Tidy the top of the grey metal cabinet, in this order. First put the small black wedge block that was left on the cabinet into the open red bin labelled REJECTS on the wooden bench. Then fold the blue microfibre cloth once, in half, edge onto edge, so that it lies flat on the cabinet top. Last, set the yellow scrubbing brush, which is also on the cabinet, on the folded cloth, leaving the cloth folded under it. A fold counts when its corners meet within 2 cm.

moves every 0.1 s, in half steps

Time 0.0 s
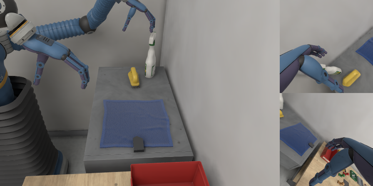C537 R441591378500600500600500508116t515473639i523611642m506611642r489611637e319560304 L496596508500600500400500492116t515527639i523389642m506389642r490388637e414618585

R496496502 L496496502
R507506505t500503501i500496500m500496500r500496500
R520520507t500506502i500493500m500493500r500493500
R538542512t500509502i500490500m500490500r500490500
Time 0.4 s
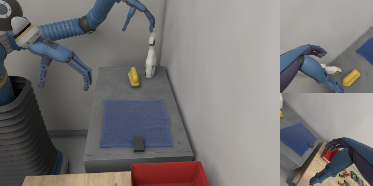C537 R444594379500600500600500509113t515477640i523605642m506606642r489606637e321560305 L496596509500600500400500492116t515527639i523389642m506389642r490388637e414618585

R554560517500502500500t500510501i500490500m500489500r500489500 L499498504
R565572519t500509503i500489500m500489500r500489500
R566574521t500509501i500489500m500489500r500489500
R566574521500502497500t500512501i500489500m500489500r500490500
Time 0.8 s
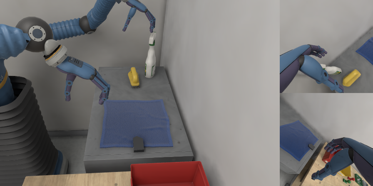C537 R458610382499600500600501507087t515490643i523591642m506592642r490592637e332557309 L496596509500600500400500492116t515527639i523389642m506389642r490388637e414618586

R568572519t500513500i500489500m500489500r500489500
R568572519t500505499i500495500m500494500r500495500
R568574519501502498500t500503500i500495500m500495500r500495500 L497496500
R566576521t500503498i500496500m500496500r500496500
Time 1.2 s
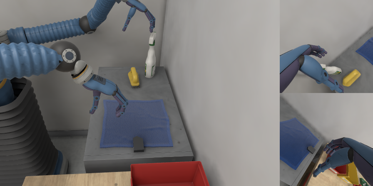C537 R473626386499600500600501506072t515496643i523583642m506583642r490584637e346555315 L496596509500600500400500492116t515527639i523389642m506389642r490388637e414618585

R568574519t500506499
R566574521t500501500
R568572519498502499500t500506501i500495499m500497499
R563576518t500501500i500499500m500499500
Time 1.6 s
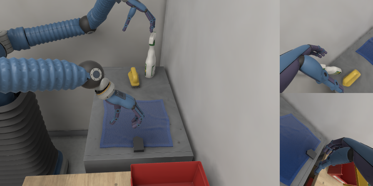C537 R488643389499600499600501505061t515502643i523578642m506579642r490581637e361555323 L496596508500600500400500492116t515527639i523389642m506389642r490388637e414618585

R559580518501502498500t500502500i500499500
R553584516i500503501m500501501e578548519
R544586514500502497500i500502500m500501500e575562509
R533584509e563552511
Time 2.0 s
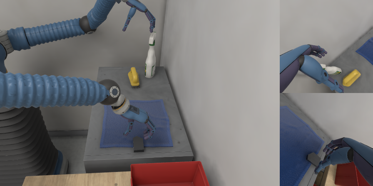C537 R499662392499600500600501504063t515502643i523580642m506580642r490581637e376563328 L496596508500600500400500492116t515527639i523389642m506389642r490388637e414618585

R524572507e552536517
R513554507501502498500e540536509 L495496504
R502540504e529548491
R499522502e519542487
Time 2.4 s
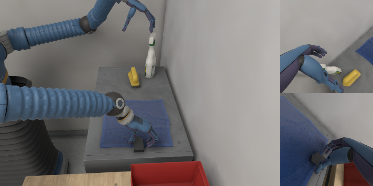C537 R502673393500600500600500503063t515502643i523580642m506580642r490581637e383570328 L496596509500600500400500492116t515527639i523389642m506389642r490388637e414618586

R497508500
hold
hold
hold
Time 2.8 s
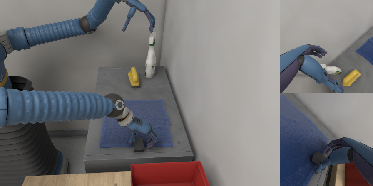C537 R502674393500600500600500503063t515502643i523580642m506580642r490581637e384572327 L496596509500600500400500492116t515527639i523389642m506389642r490388637e414618586

hold
hold
R497494500
R496492502
R496492502
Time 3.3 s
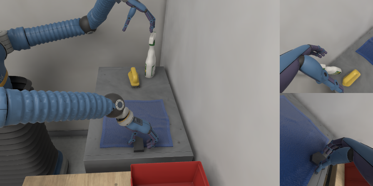C537 R502674393500600500600500503063t515502643i523580642m506580642r490581637e383572327 L496596508500600500400500492116t515527639i523389642m506389642r490388637e414618585

hold
hold
hold
R499498502500496500500
R500502500500492500500
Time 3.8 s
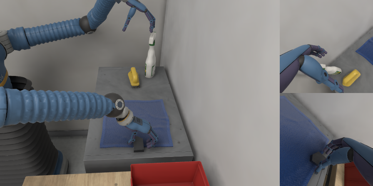C537 R502674393500600500600500504063t515502643i523580642m506580642r490581637e383572327 L496596509500600500400500492116t515527639i523389642m506389642r490388637e414618585

R501506498500490500500
R501508498500490500500
R500508500500490500500
R502508501498492499500
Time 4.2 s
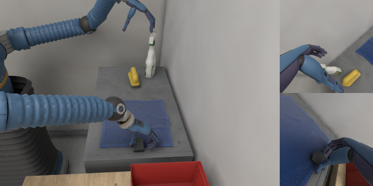C537 R502676392500600500599500512063t515502643i523580642m506580642r490581637e384574325 L496596508500600500400500492116t515527639i523389642m506389642r490388637e414618585

R500508500498494499500
R499506502
R497506500t500501500
R498506503
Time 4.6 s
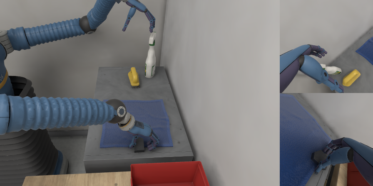C537 R503678392500600500599500514063t515502643i523580642m506580642r490581637e384575325 L496596509500600500400500492116t515527639i523389642m506389642r490388637e414618586

R499496502
hold
hold
R496496502
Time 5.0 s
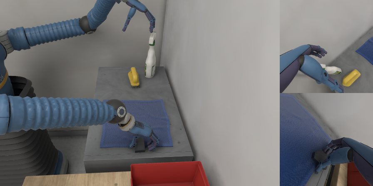C537 R503678392500600500599500514062t515503643i523580642m506580642r490581637e384575326 L496596509500600500400500492116t515527639i523389642m506389642r490388637e414618585

hold
hold
hold
Rt500502500i500498500m500498500r500498500
Rt500505501i500495500m500495500r500495500
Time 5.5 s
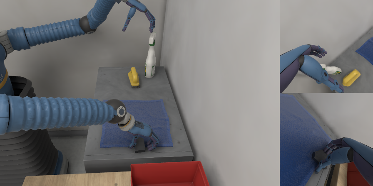C537 R503678392500600500599500514061t515504643i523580642m506580642r490580637e384575325 L496596509500600500400500492116t515527639i523389642m506389642r490388637e414618586

Rt500508501i500492500m500492500r500492500
Rt500499500i500490500m500490500r500490500
R499496502t500498500i500488500m500489500r500489500
Ri500488500m500494500r500490500
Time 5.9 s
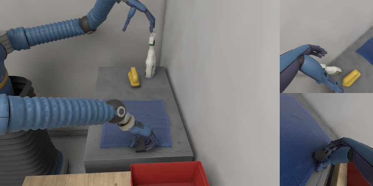C537 R503678392500600500599500514049t515505644i523570642m506569642r490569638e384575326 L496596509500600500400500492116t515527639i523389642m506389642r490388637e414618586

Rt500509501i500499499m500500499r500497500
Rt501525502i499494497m500498498
Rt501539501i498487495m500494497r500498499
Rt501540500i498483495m500490497r500494498
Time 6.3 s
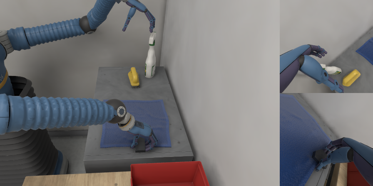C537 R503678392500600500599500514044t515511644i523570642m506569642r489568638e384575326 L496596509500600500400500492116t515527639i523389642m506389642r490388637e414618585

Rt501538499i498481494r500494498
Rt502538499m500488497
Rm500488496
Ri498480494
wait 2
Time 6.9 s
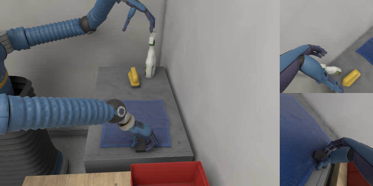C537 R503678392500600500599500514042t515513645i523570642m506569642r489568638e384575326 L496596509500600500400500492116t515527639i523389642m506389642r490388637e414618585

R498474499
R501448496
R507422480500504500500
R512410462500506500500
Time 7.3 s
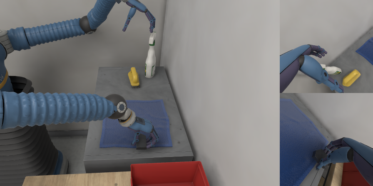C537 R504669390500600500599500513042t515513645i523570642m506570642r489569638e382573325 L496596508500600500400500492116t515527639i523389642m506389642r490388637e414618585

R520404448500508500500e484496488
R523404440502508501500e488502489
R525406437500508500500e491502491
R528410434500508500500
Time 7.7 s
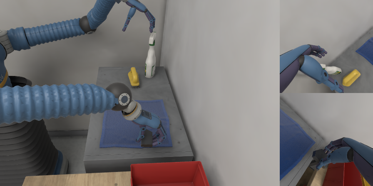C537 R509650378500600500600500508042t515513645i523570642m506570642r489569638e376571321 L496596509500600500400500492116t515527639i523389642m506389642r490388637e414618586

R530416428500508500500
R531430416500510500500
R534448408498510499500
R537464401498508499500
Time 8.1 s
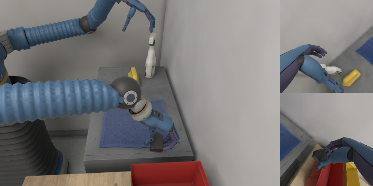C537 R516636360500600501600500501042t516513645i523570642m506570642r489569638e375572320 L496596509500600500400500492116t515527639i523389642m506389642r490388637e414618586

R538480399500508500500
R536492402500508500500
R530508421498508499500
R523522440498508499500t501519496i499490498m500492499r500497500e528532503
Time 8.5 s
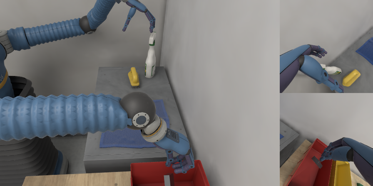C537 R524635340499600501600501495000t516543645i521554638m506558638r489563636e378576320 L496596508500600500400500492116t515527639i523389642m506389642r490388637e414618586

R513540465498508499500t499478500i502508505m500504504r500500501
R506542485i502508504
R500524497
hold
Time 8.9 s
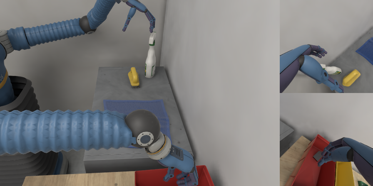C537 R526643335500600501600500492023t515523645i523561642m506561642r489562637e380580319 L496596508500600500400500492116t515527639i523389642m506389642r490388637e413618586

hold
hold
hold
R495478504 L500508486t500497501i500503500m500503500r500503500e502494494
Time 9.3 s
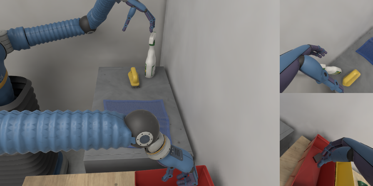C537 R526643335500600500600500492026t515521645i523562642m506562642r489562637e380580319 L496596509500600500400500492116t515527639i523389642m506389642r490388637e413618586

R490462510500498500500t500498500i500502500m500502500r500502500 L504522466t500494502i500507500m500507500r500507500e503488490
R478460521t500494500i500505500m500506500r500506500 L505538445t500491502i500510500m500510500r500510500e509500477
R463470535500498497500t500491499i500508500m500509500r500509500 L505550427500502497500t500490501i500510500m500511500r500510500e518520461
R443488552500496497500t500492499i500507500 L498566420t500491502i500510500m500511500r500510500e521538456
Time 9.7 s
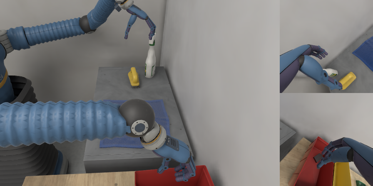C537 R522638338500600500600500493036t515516645i523567642m506567642r489568637e376577318 L498604498500600500400500492103t515517641i523399642m506399642r490399637e415618582

R431488569 L490564421500502497500t499492502i500510500m500510500r500511500
R420492578500496500500 L476568431t500489501i500511500m500510500r500511500
R416496583500496500500 L467572437500500497500t500488500i500511500m500511500r500511500
R416502583500496500500 L456572444t500495499i500511500m500511500r500511500
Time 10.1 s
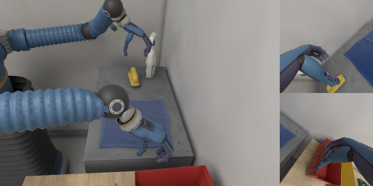C537 R507637354502600500600498496043t515513644i523571642m506571642r489572637e365572313 L494619482502600501400502493076t515504643i523413642m506413642r490412637e418626576

R417508581501496498500e470498483 L450574449t500497500i500511500m500511500r500511500e505548486
R420518578501494498500e474504484 L446574452498502499500t500496498i500511500m500511500r500511500e503546490
R422528574e479504488 L445572453500502497500t500493499i500505500m500505500r500505500
R423538573500496500500e487504491 L441576458t500494500i500505500m500505500r500505500
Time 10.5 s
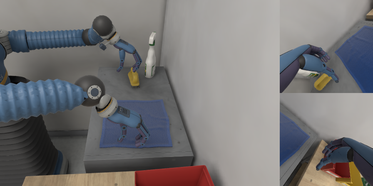C537 R490641370504600500600496499044t515513644i523571642m506571642r489572637e358571309 L483635471504600500400504493060t515501643i523426642m506426642r490425637e418636575

R426546572500496500500 L438574466t500493501
R430552570500494500500 L434574475500502500500t500491501e495548504
R431558566500494500500 L430576484498502499500t500495501e491520523
R432560564501496498500 L429572493t500495500e489514529
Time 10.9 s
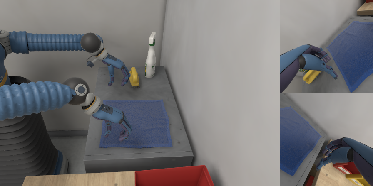C537 R476653384504600500600496503044t515513644i523571642m506571642r489572637e355572308 L470652465505600500400505494049t515492644i523428642m506428642r490428637e417644577

R436558562501496498500 L430568501500500500500t500496501i500503500m500502500
R444556554 L442562502t500499500i500501500m500501500
R458550541500498500500 L458554504500500500500t500499500
R474548526 L475548504m500499500
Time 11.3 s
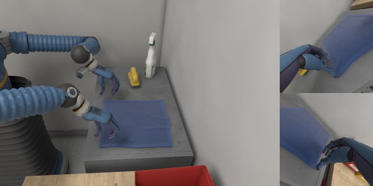C537 R464665395505600500600495505044t515513644i523571642m506571642r489572637e358573308 L458666465505600500400505494045t515489644i523430642m506429642r490428637e415651582

R485548514 L486548502i500499500
R493544507 L494540501e495522504
R496534502 L497532500
R497518500 L499516502
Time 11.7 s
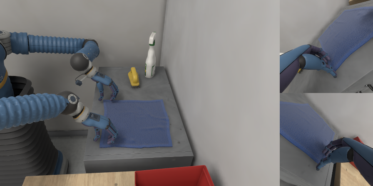C537 R463675397505600500600495505044t515513644i523571642m506571642r489572637e361576308 L457675465505600500400505494045t515488644i523429642m506429642r490428637e413655583

hold
hold
hold
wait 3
L496494502
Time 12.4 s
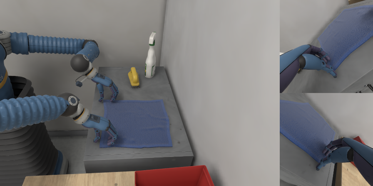C537 R463676397505600500600495505044t515513644i523571642m506571642r489572637e361577308 L457676465505600500400505494045t515488644i523429642m506429642r490428637e413656583

hold
hold
L498496503
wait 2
R499500502 L500500500
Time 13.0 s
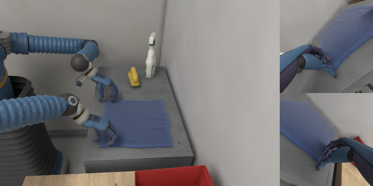C537 R463676397505600500600495505044t515513644i523571642m506571642r489572637e361577308 L457676465505600500400505494045t515488644i523429642m506429642r490428637e413656583

R502506501500498500500 L503506500501502498500
R502508501 L503510500
R499506502 L502506501
R499504502 L499502502
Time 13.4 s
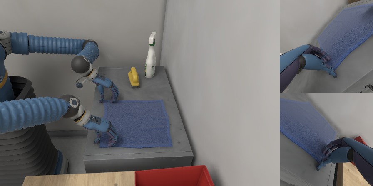C537 R463678397505600501600495506044t515513644i523571642m506571642r489572637e362577308 L458678465506600501400506495045t515488644i523429642m506429642r490428637e413657583

R497502500 L499502502
R497502500t500504500i500497500m500496500r500497500 L499502502t500496500i500504500m500503500r500503500
Rt500505500i500495500m500495500r500495500 Lt500495500i500505500m500505500r500505500
R499502502t500505500m500495500 Li500505500m500505500r500505500
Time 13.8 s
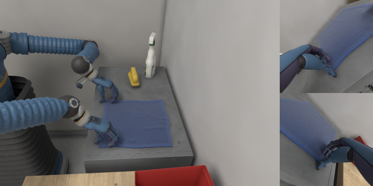C537 R463678397505600501600495506039t515514644i523569642m506568642r489569637e363577308 L457678465506600501400506495040t515486644i523432642m506431642r490430637e413657583

Rt500505500i500495500m500495500r500495500 Lt500495500i500505500m500505500r500505500
Rt500505500i500495500m500495500r500495500 L499502502t500495500i500505500m500505500r500505500
Rt500505500i500495500m500495500 Lt500495500i500505500m500505500r500505500
Rt500505500i500495500m500495500r500496500 Lt500495500i500505500m500505500r500505500
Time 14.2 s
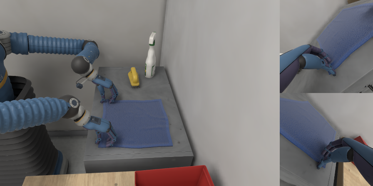C537 R463678397505600501600495506030t515517644i523563642m506562642r489563637e363577309 L457678465506600501400506495030t515482644i523437642m506437642r490437637e413657583

Rt500505500i500495500m500495500r500496500 Lt500495500i500505500m500505500r500505500
Rt500505500i500495500m500495500r500496500 Lt500495500i500505500m500505500r500505500
Rt500505500i500495500m500495500r500496500 Lt500495500i500505500m500505500r500505500
Rt500505500i500495500m500495500r500496500 Lt500495500i500505500m500505500r500505500
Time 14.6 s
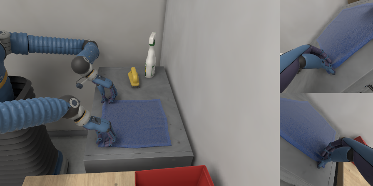C537 R463678397505600501600495506022t515520644i523557642m506556642r489558637e363577309 L457678465506600501400506495021t515479644i523443642m506443642r490443637e413657583

Rt500505500i500495500m500496500r500496500 L498502503t500495500i500505500m500505500r500505500
Rt500505500i500495500m500496500r500495500 Lt500495500i500505500m500505500r500505500
Rt500505500i500495500m500496500r500495500 Lt500495500i500505500m500505500r500505500
Rt500505500i500495500m500496501r500495500 Lt500495500i500505500m500505500r500505500
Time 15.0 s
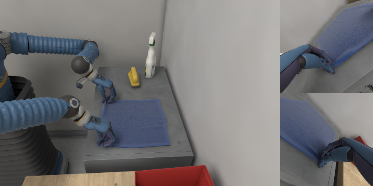C537 R463678397505600501600495506013t515523644i523551642m506551641r489552637e363577309 L457678465506600501400506495011t515475644i523449642m506449642r490449638e413657583

Rt500505500i500495500m500496501r500495500 L499502502t500495500i500505500m500505500r500505500
Rt500505500i500495500m500496501r500495500 Lt500495500i500505500m500505500r500505500
Rt500505500i500495500m500495500r500495500 Li500505500m500505500r500505500
Rt500505500i499495500m500495500r500495500 Lt500495500i500501500m500505500r500504500
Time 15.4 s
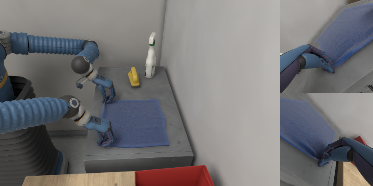C537 R464678397505600501600495506005t515525644i524545642m506546642r489546637e363577309 L458678465506600501400506495005t515474644i523454643m506454642r490456638e413657583

Rm500495500r500495500 Lt500493500i499504498m500501499
Rt501507500i498496498m500498499r500497500 Lt501478499i497511495m500505497
Rt501522499i497489495m500495497 Lt502464496i495517491m499508495
Rt503537495i495483490m499491494 Lt503459494i494519490m499510495
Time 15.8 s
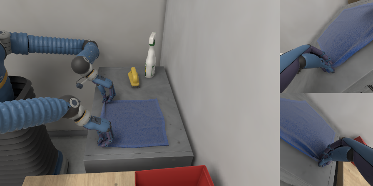C537 R464678397505600501600495506003t515526644i523543642m506544642r489542637e363577309 L458678465506600501400506495002t514472645i523455642m506455642r490458638e413657583

Rt503541494i494481489m499490494
R496502502m499489494 Lt504461493
Lm500510494
R497502500
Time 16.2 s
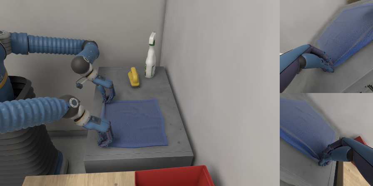C537 R463678397505600501600495506001t514528644i523543642m506544642r489542637e363577309 L457678465506600501400506495000t514471645i525457642m506455642r490458638e413657583

Rt503540493
hold
hold
R509482501 L509486504
R522460504 L519466504
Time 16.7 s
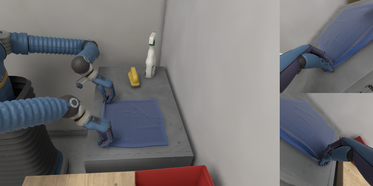C537 R464677397505600501600495506001t514528644i523543642m506544642r489542637e363577309 L458677465506600501400506495000t514471645i525456642m507455642r490458638e413657583

R538438505 L534444504
R549426508498500499500 L543432506
R557424509 L553432508e511460488
R565430509 L560436509e510462485
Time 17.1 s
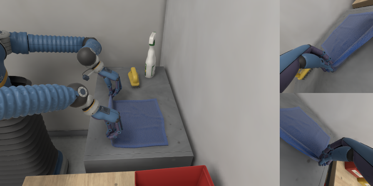C537 R474664398505600500600495506001t514528644i523543642m506544642r489542637e365568315 L468665466506600501400506495000t514470645i525456642m507455642r490458638e415650581

R573440508e538478540 L566444508497500500500e510466483
R577450509e544486541 L571452507e510472483
R582466509e553492546 L576468508e510480480
R586480510e561500549 L580482508
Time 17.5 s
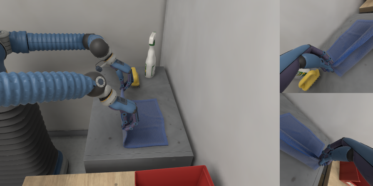C537 R491654399505600500600495506001t514528644i523543642m506544642r489542637e373564324 L483656467505600500400505495000t514470645i525456642m507455642r490458638e417643578

R589502510e568510549 L579502510
R583522511e572524547 L576522510
R576538510e572552530 L572536510
R569544507e568562522 L564542507
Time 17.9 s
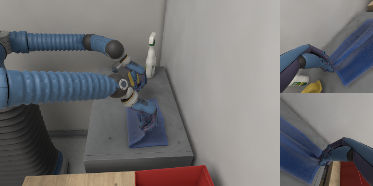C537 R509658401505600500600495506001t514528644i523543642m506544642r489542637e386568332 L500660469504600500400504495000t514470645i525456642m507455642r490458638e418643574

R558546505e559550525 L551542505
R545542505e549534531 L541538505
R535542506e543530529 L533540506
R531542505e542532528 L528542505
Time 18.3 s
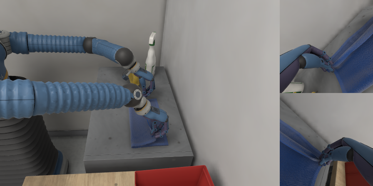C537 R520668402505600500600495506001t514528644i523543642m506544642r489542637e395575337 L510669469505600500400505495000t514470645i525456642m507455642r490458638e419647571

R525538506e537530524 L524536505
R518532503e529526518 L518528503
R509514501e521518512 L507512500
Re514514508
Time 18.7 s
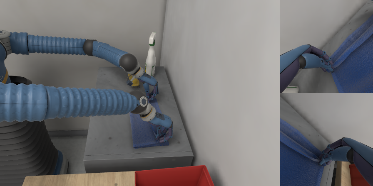C537 R525675402505600500600495506001t514528644i523543642m506544642r489542637e399579340 L514676469505600500400505495000t514470645i525456642m507455642r490458638e419650570

R496496502
hold
hold
hold
hold
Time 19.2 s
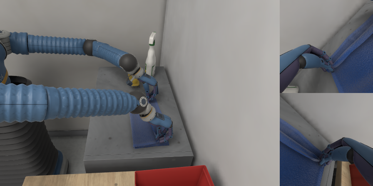C537 R525675402505600500600495506001t514528644i523543642m506544642r489542637e399579340 L514676469505600500400505495000t514470645i525456642m507455642r490458638e419650570

R498498503
hold
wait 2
Rt503535495i495484491m499491495r500502500 Lt503466494i494514492m499508495r500498500
Rt502518499i498498496m500503497r500510501 Lt502484498i497501496m499498498r499490501
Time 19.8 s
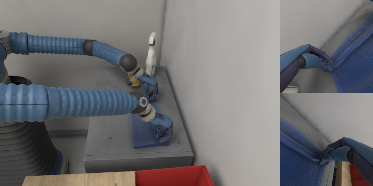C537 R525676403505600500600495506001t514528644i522543642m506544642r489542637e400579340 L514676469505600500400505495000t514470645i525456642m507455642r490458638e419650570

Rt501498501i501515500m500513499r500515500 Lt501504500i499487500m499486500r500485500
Rt502490501i503517500m500513499r500519501 Lt500512500i499482500m500483500r500481500
Rt501486500i501518500m500516500r500513499 Lt501516500i498483500m500485500
Rt501487499i500510500m500510501r500508500 Li499490500m500492500r500492500
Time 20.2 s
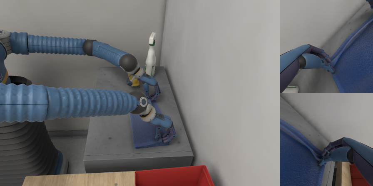C537 R525676403505600500600495506024t515522645i523561642m506559641r489562638e400579340 L514676469505600500400505495026t515479645i524438642m506437642r490438638e419650570

Rt501492499i500503500m500505501 Lt500506499i499497500m500498500
Lt500501500m500500501r500500499
Lt500493501i500503500m500501500r500504500
Rt500499500i500499500 Lt500486501i500506499m500503499
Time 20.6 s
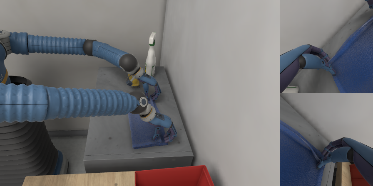C537 R525676403505600500600495506034t516515644i523565642m506564642r489564638e400579340 L514676469505600500400505495031t515482645i523436642m506435642r490437637e419650570

Rt499500500 Lt500482500i499507498m500504498
Rt499501500 Lt500489499m500504499r500502500
Rt499503500 Lt500496499i500503500m500503500r500504500
Rt500503500 Lt500501500i501502501m500504501r500506500
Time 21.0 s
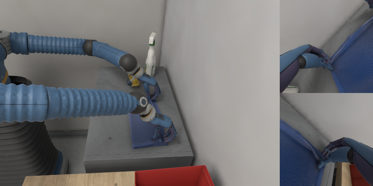C537 R525676403505600500600495506033t515516644i523564642m506564642r489564638e400579340 L514676469505600500400505495010t515466644i522443640m506440641r490441638e419650570

R503494502t500497500i500505500m500505500r500506500 L503496502t500504500i501500501m500501501r500503500
R512492504501500496500t500493500i500509500m500508500r500509500 L512492504501500496500t500512500i500493501m500494501r500493500
R519490504499500492500t500492500i500509500m500509500r500509500 L519490504501500491500t500520500i500485501m500487501r500485500
R523490502500502490500 L522490504500500490500t500521499i500485501m500486500r500488500
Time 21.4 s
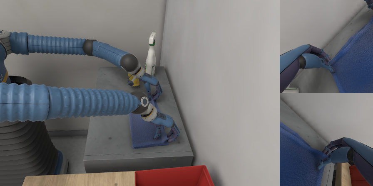C537 R528675403508600500600492506046t515511644i523572642m506572642r489573638e401579341 L517675470508600500400508495027t515477645i523436642m506435642r489437638e419649569

R523488502501500488500 L525490503500500490500t500514499m500491500r500489500
R523488502501500488500 L525490503501500488500i500496500
R522484504500500490500 L522484504501500488500
R519476504500500490500 L518476503500500490500
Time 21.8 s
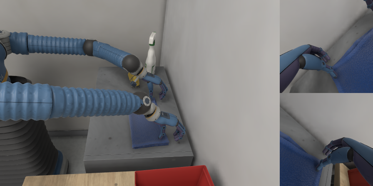C537 R533673403515599500599485505050t515509644i523574642m506574642r489574638e402579342 L522673470515599501401515495049t515491644i523426642m506426642r489426638e419649568

R512470504500500493500 L512470504
R506470502501500496500 L508470503501500496500
R503476502 L503476502
hold
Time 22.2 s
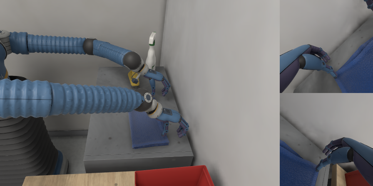C537 R536668403519598501598481505050t515509644i523574642m506574642r489574638e401578343 L525668470519598501402519495049t515491644i523426642m506426642r489426638e420647567

L499496502
hold
hold
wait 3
R496494502
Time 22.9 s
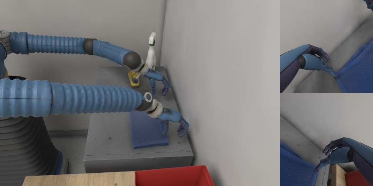C537 R536668403519598501598481505050t515509644i523574642m506574642r489574638e401578343 L525668470519598501402519495049t515491644i523426642m506426642r489426638e420647567

hold
hold
R499496502
hold
R496492502 L499492502
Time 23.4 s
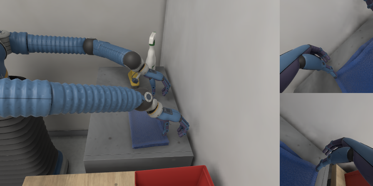C537 R536668403519598501598481505050t515509644i523574642m506574642r489574638e401578343 L525668470519598501402519495049t515491644i523426642m506426642r489426638e420647567

R494478501e503506500 L497474505e505484493
R490462497e498500496 L491452509502498504500t500502500i500498500m500498500r500498500
R477452491499500502500e488492489 L483436524505496513500
R463448483499500504500 L472428539510494524500
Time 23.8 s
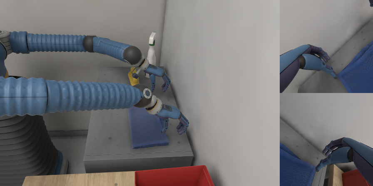C537 R534662402518598500598482505050t515509644i523574642m506574642r489574638e399576341 L524661472514599503401515494052t515492644i523425642m506425642r489424638e420640567

R447450472500500507500 L462428556514494532500
R431450465500500507500 L455432566516494536500
R423448460499500509500 L452448581516496539500
R420446460500500510500e446494449 L447466588517496542500
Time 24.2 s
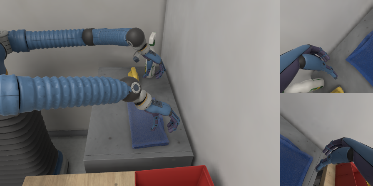C537 R521652395514599500599486505050t515509644i523574642m506574642r489574638e387571332 L514648486490599514401491491053t515493644i523424642m506424642r489424638e420630569

R422448461500500510500e446500449 L447482595517498542500e494470523
R423448460500500510500e445502450 L446494592515500540500e488452533
R423446460497500510500e445502453 L450498587513500537500e484440540
R423446460497500510500 L457502577512500531500e484444533
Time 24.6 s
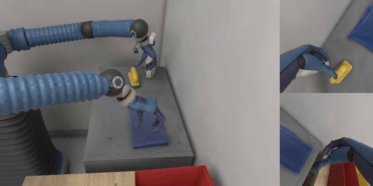C537 R505642386507600500600493505050t515509644i523574642m506574642r489574638e373570320 L502646505463590524407465487053t515493644i523424642m506424642r489424638e417620578

R428452463500500510500 L467518560508500523500e487460525
R437460467500500510500 L478534541506500516500e490480517
R456466476 L488536521e494482508
R470478486499500504500 L493534510500502503500e496482502
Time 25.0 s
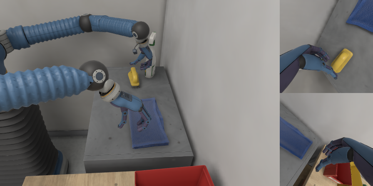C537 R492634379502600500600498505050t515509644i523574642m506574642r489574638e362571312 L496652514452583528412454486053t515493644i523424642m506424642r489424638e414614583

R485486494e498500499 L497520505499500502500e501490496
R493490500499500502500
hold
hold
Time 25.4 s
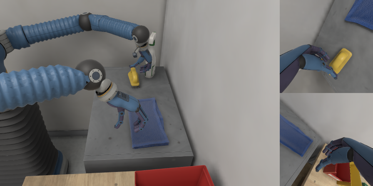C537 R490633378500600500600500505050t515509644i523574642m506574642r489574638e361571311 L496655515451583528413453486053t515493644i523424642m506424642r489424638e413612584

hold
hold
hold
hold
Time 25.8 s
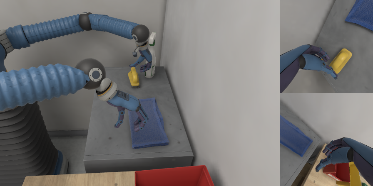C537 R490633378500600500600500505050t515509644i523574642m506574642r489574638e361571311 L496654515451583528413453486053t515493644i523424642m506424642r489424638e413612584

L497498505
hold
R496496502 L496496502
hold
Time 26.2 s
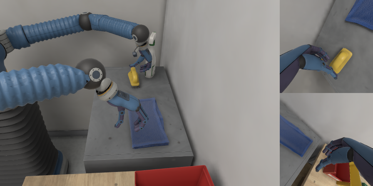C537 R490633378500600500600500505050t515509644i523574642m506574642r489574638e361571311 L496655515451583528413453486053t515493644i523424642m506424642r489424638e413612585

hold
L494508501500502500500
L490522500
L487530501
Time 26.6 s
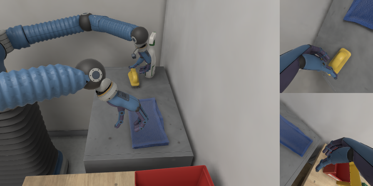C537 R490633378500600500600500505050t515509644i523574642m506574642r489574638e361571311 L495658515452583529413453487053t515493644i523424642m506424642r489424638e413613585

L487532501
L488528499
L490522500
L493510500
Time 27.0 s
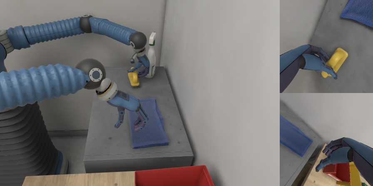C537 R490633378500600500600500505050t515509644i523574642m506574642r489574638e361571311 L493664514451583529413453487053t515493644i523424642m506424642r489424638e413617587

hold
hold
Lt500499500i500502500m500502500r500502500
Lt500495500i500505500m500505500r500506500
Lt500492500i500508500m500508500r500509500
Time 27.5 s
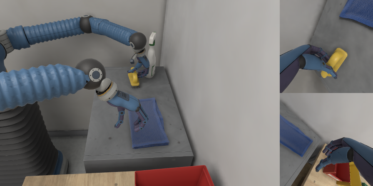C537 R490633378500600500600500505050t515509644i523574642m506574642r489574638e361571311 L493664514451583528413453487047t515490644i523428642m506427642r489428638e413617587

Lt500489500i500510500m500510500r500511500
Lt500489500i500511500m500511500r500511500
Lt500502500i500511500m500511500r500511500
L498498503i500511500m500511500
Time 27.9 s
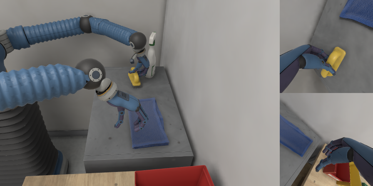C537 R490633378500600500600500505050t515509644i523574642m506574642r489574638e361571311 L493664514451583528413453487027t515483644i523441642m506440642r489440638e413617587

Lt500495500i500501499m500500499r500502499
Lt500478500i499503497m500499498r500502499
Lt501467499i498506496m500499498r500504499
Lt502470498i498510496m500505497r500506498
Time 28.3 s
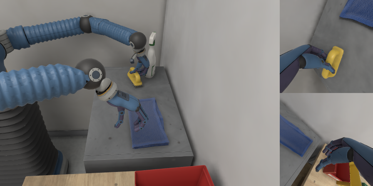C537 R490633378500600500600500505050t515509644i523574642m506574642r489574638e361571311 L493664514452583528413453487019t515474645i522443641m506438642r489440639e413617587

Li499512496m500510497r501508497
L499500502502500501500t501476498i499513495r501509496
hold
Lt501475498i498511496r501508497
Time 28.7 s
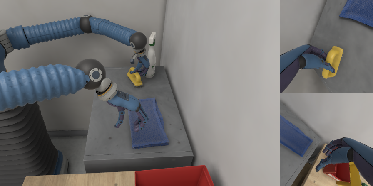C537 R490633378500600500600500505050t515509644i523574642m506574642r489574638e361571311 L493664514451582529413453487017t515474645i523445640m507440642r489440638e413617586

Lm499509496
L497490500
L497474498
L500458486500502497500t500480498i499509496
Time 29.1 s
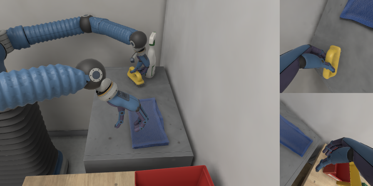C537 R490633378500600500600500505050t515509644i523574642m506574642r489574638e361571311 L493661514451582529413453487016t516472645i522444641m506440642r489441638e413616586

L502450467500504497500t498486499i499507497m500507497r500506498e512474462
L506448443500506500500t498485499i499508497e518474441
L509452423500508500500t498481498i499510496m500508496e527474418
L513462406500510500500t498478498i499511496m500509496r501507497
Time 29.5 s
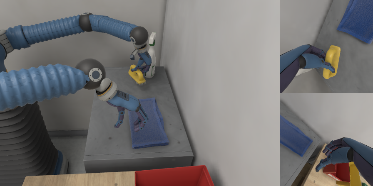C537 R490633378500600500600500505050t515509644i523574642m506574642r489574638e361571311 L495651500453582531412453491016t516473645i522444641m506440642r489442638e416610576

L513478399500510500500t498477497i499512495
L513490399500510500500
L513494399501510498500e521498392
L513494399500510497500e518496390
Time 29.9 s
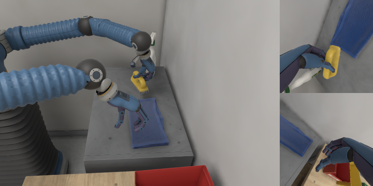C537 R490633378500600500600500505050t515509644i523574642m506574642r489574638e361571311 L499650478455582535412453497016t516472645i523444641m506440642r489442638e421609556

L513494396498510499500e514502384
Re510510503 L513498396500508500500e510508379
R499498502 L515498397500508500500e504504370
L513484399500510497500
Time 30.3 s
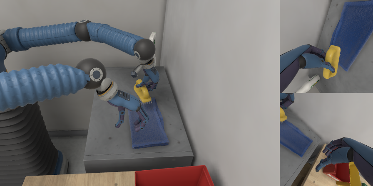C537 R490633378500600500600500505050t515509644i523574642m506574642r489574638e361571311 L503649456457582538412453503016t516472645i523444641m506440642r489442638e422607533

L510498404500510497500
L512502411500510497500t497478498
L510508424500508500500
L506522440500506500500
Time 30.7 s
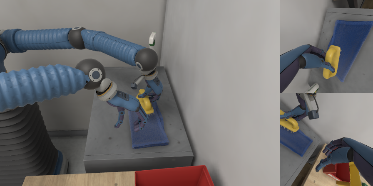C537 R490633378500600500600500505050t515509644i523574642m506574642r489574638e361570311 L506651438459582540412452508015t516472645i523444641m506440642r489441638e420609509

L504532454498506499500
L502536470
L499530484
R498494503 L498520496501502498500
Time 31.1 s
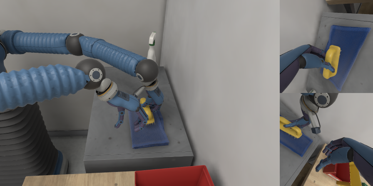C537 R490633378500600500600500505050t515509644i523574642m506574642r489574638e361570312 L507659432461582541412453510015t516472645i523444641m506440642r489441638e418614500

Lt496478498
hold
L495496504
hold
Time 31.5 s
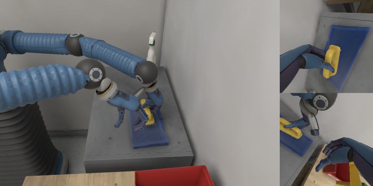C537 R490633378500600500600500505050t515509644i523574642m506574642r489574638e361570312 L507659432461582542412453511014t515472645i523445641m506440642r489441638e418614500

hold
L496498502502502501500i498510496
L496502499506504502500
L496504499506504502500
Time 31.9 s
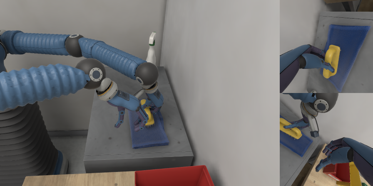C537 R490633378500600500600500505050t515509644i523574642m506574642r489574638e361570312 L507660432461581544413452511014t515472645i523445641m506440642r489441638e418615498

L494504501506504502500t498484498i499507497m500507497r501506498
Lt499495500i500503499m500502499r500502499
L495498504t500501500i500499500m500499500r500499500
L497496505
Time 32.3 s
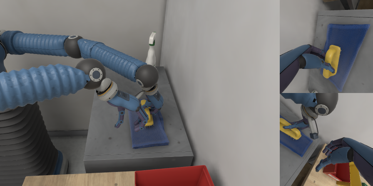C537 R490633378500600500600500505050t515509644i523574642m506574642r489574638e361570312 L507661432461579547414451511018t515474645i523443641m506438643r489439638e417615496

Li500499500m500499500r500499500
Lt499500500r500499500
Lt500502500i500498499m500497499r500497500
Lt500508500i500492500m500493499r501493499
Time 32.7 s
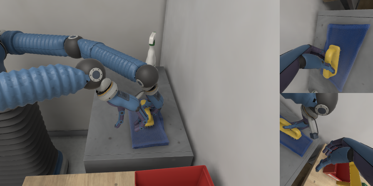C537 R490633378500600500600500505050t515509644i523574642m506574642r489574638e361570312 L507661432461579546414451511022t514475645i523441641m506436642r489437638e417615496

Lt500515499i500486500m500490499r501489499
Lt500516499i500485501m500490500r500489499
Lr500492500
Lt500505499i500496501
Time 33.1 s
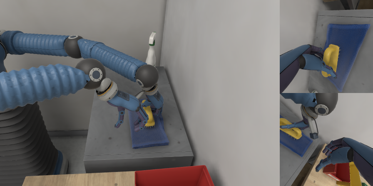C537 R490633378500600500600500505050t515509644i523574642m506574642r489574638e361570312 L507661432461580546414451511051t515492644i523425642m507425642r489425637e417615496

L497494505t500502499i500498501m499498500r500498500
L502480514495498497500t500505499i500495500m499495500r500495500
L508462523491494491500t500506499i500494500m500494500r500494500e503482517
L508446533489490487500e505470538
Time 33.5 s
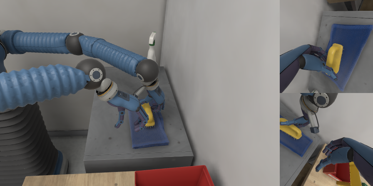C537 R490633378500600500600500505050t515509644i523574642m506574642r489574638e361570312 L508657434463583542411455511062t514497643i523420642m506420642r489419637e418613501

L500436537486488485500i500498500r500498500
L486424539484486484500
L471424541483486483500
L449430540484486481500
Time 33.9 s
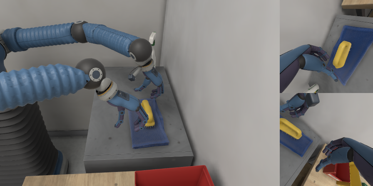C537 R490633378500600500600500505050t515509644i523574642m506574642r489574638e361570312 L505642441471591529406468506065t514498643i523419642m506419642r489418637e421605521

L429440540483486483500e500474616
L413444539483488483500e493474616
L408444540481490482500
L409450538483490483500
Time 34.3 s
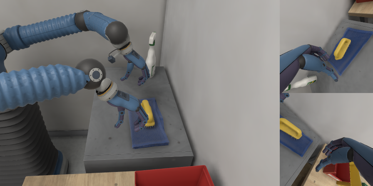C537 R490633378500600500600500505050t515509644i523574642m506574642r489574638e361571311 L489632449483597515402482502065t514498643i523419642m506419642r489418637e420599548

L418454535486492485500
L438466525490494490500
R497498500 L460478515493496493500
L480488508
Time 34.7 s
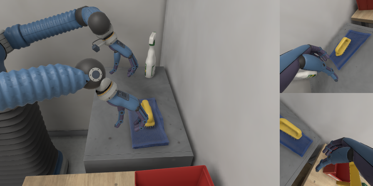C537 R490633378500600500600500505050t515509644i523574642m506574642r489574638e361571311 L478626453490599508400490499065t514498643i523419642m506419642r489418637e417597563

hold
hold
hold
hold
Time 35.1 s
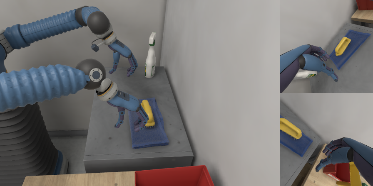C537 R490633378500600500600500505050t515509644i523574642m506574642r489574638e361571311 L478626453490599508401490499065t514498643i523419642m506419642r489418637e417597563

L498496503
hold
hold
hold
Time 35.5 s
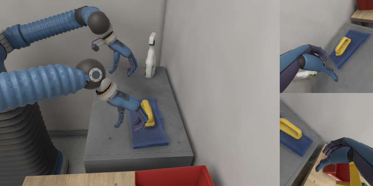C537 R490633378500600500600500505050t515509644i523574642m506574642r489574638e361571311 L478626453490599508401490499065t514498643i523419642m506419642r489418637e417597563

hold
hold
hold
hold
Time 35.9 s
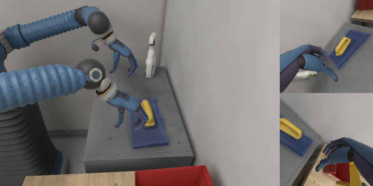C537 R490633378500600500600500505050t515509644i523574642m506574642r489574638e361571311 L478626453490599508401490499065t514498643i523419642m506419642r489418637e417597563

done
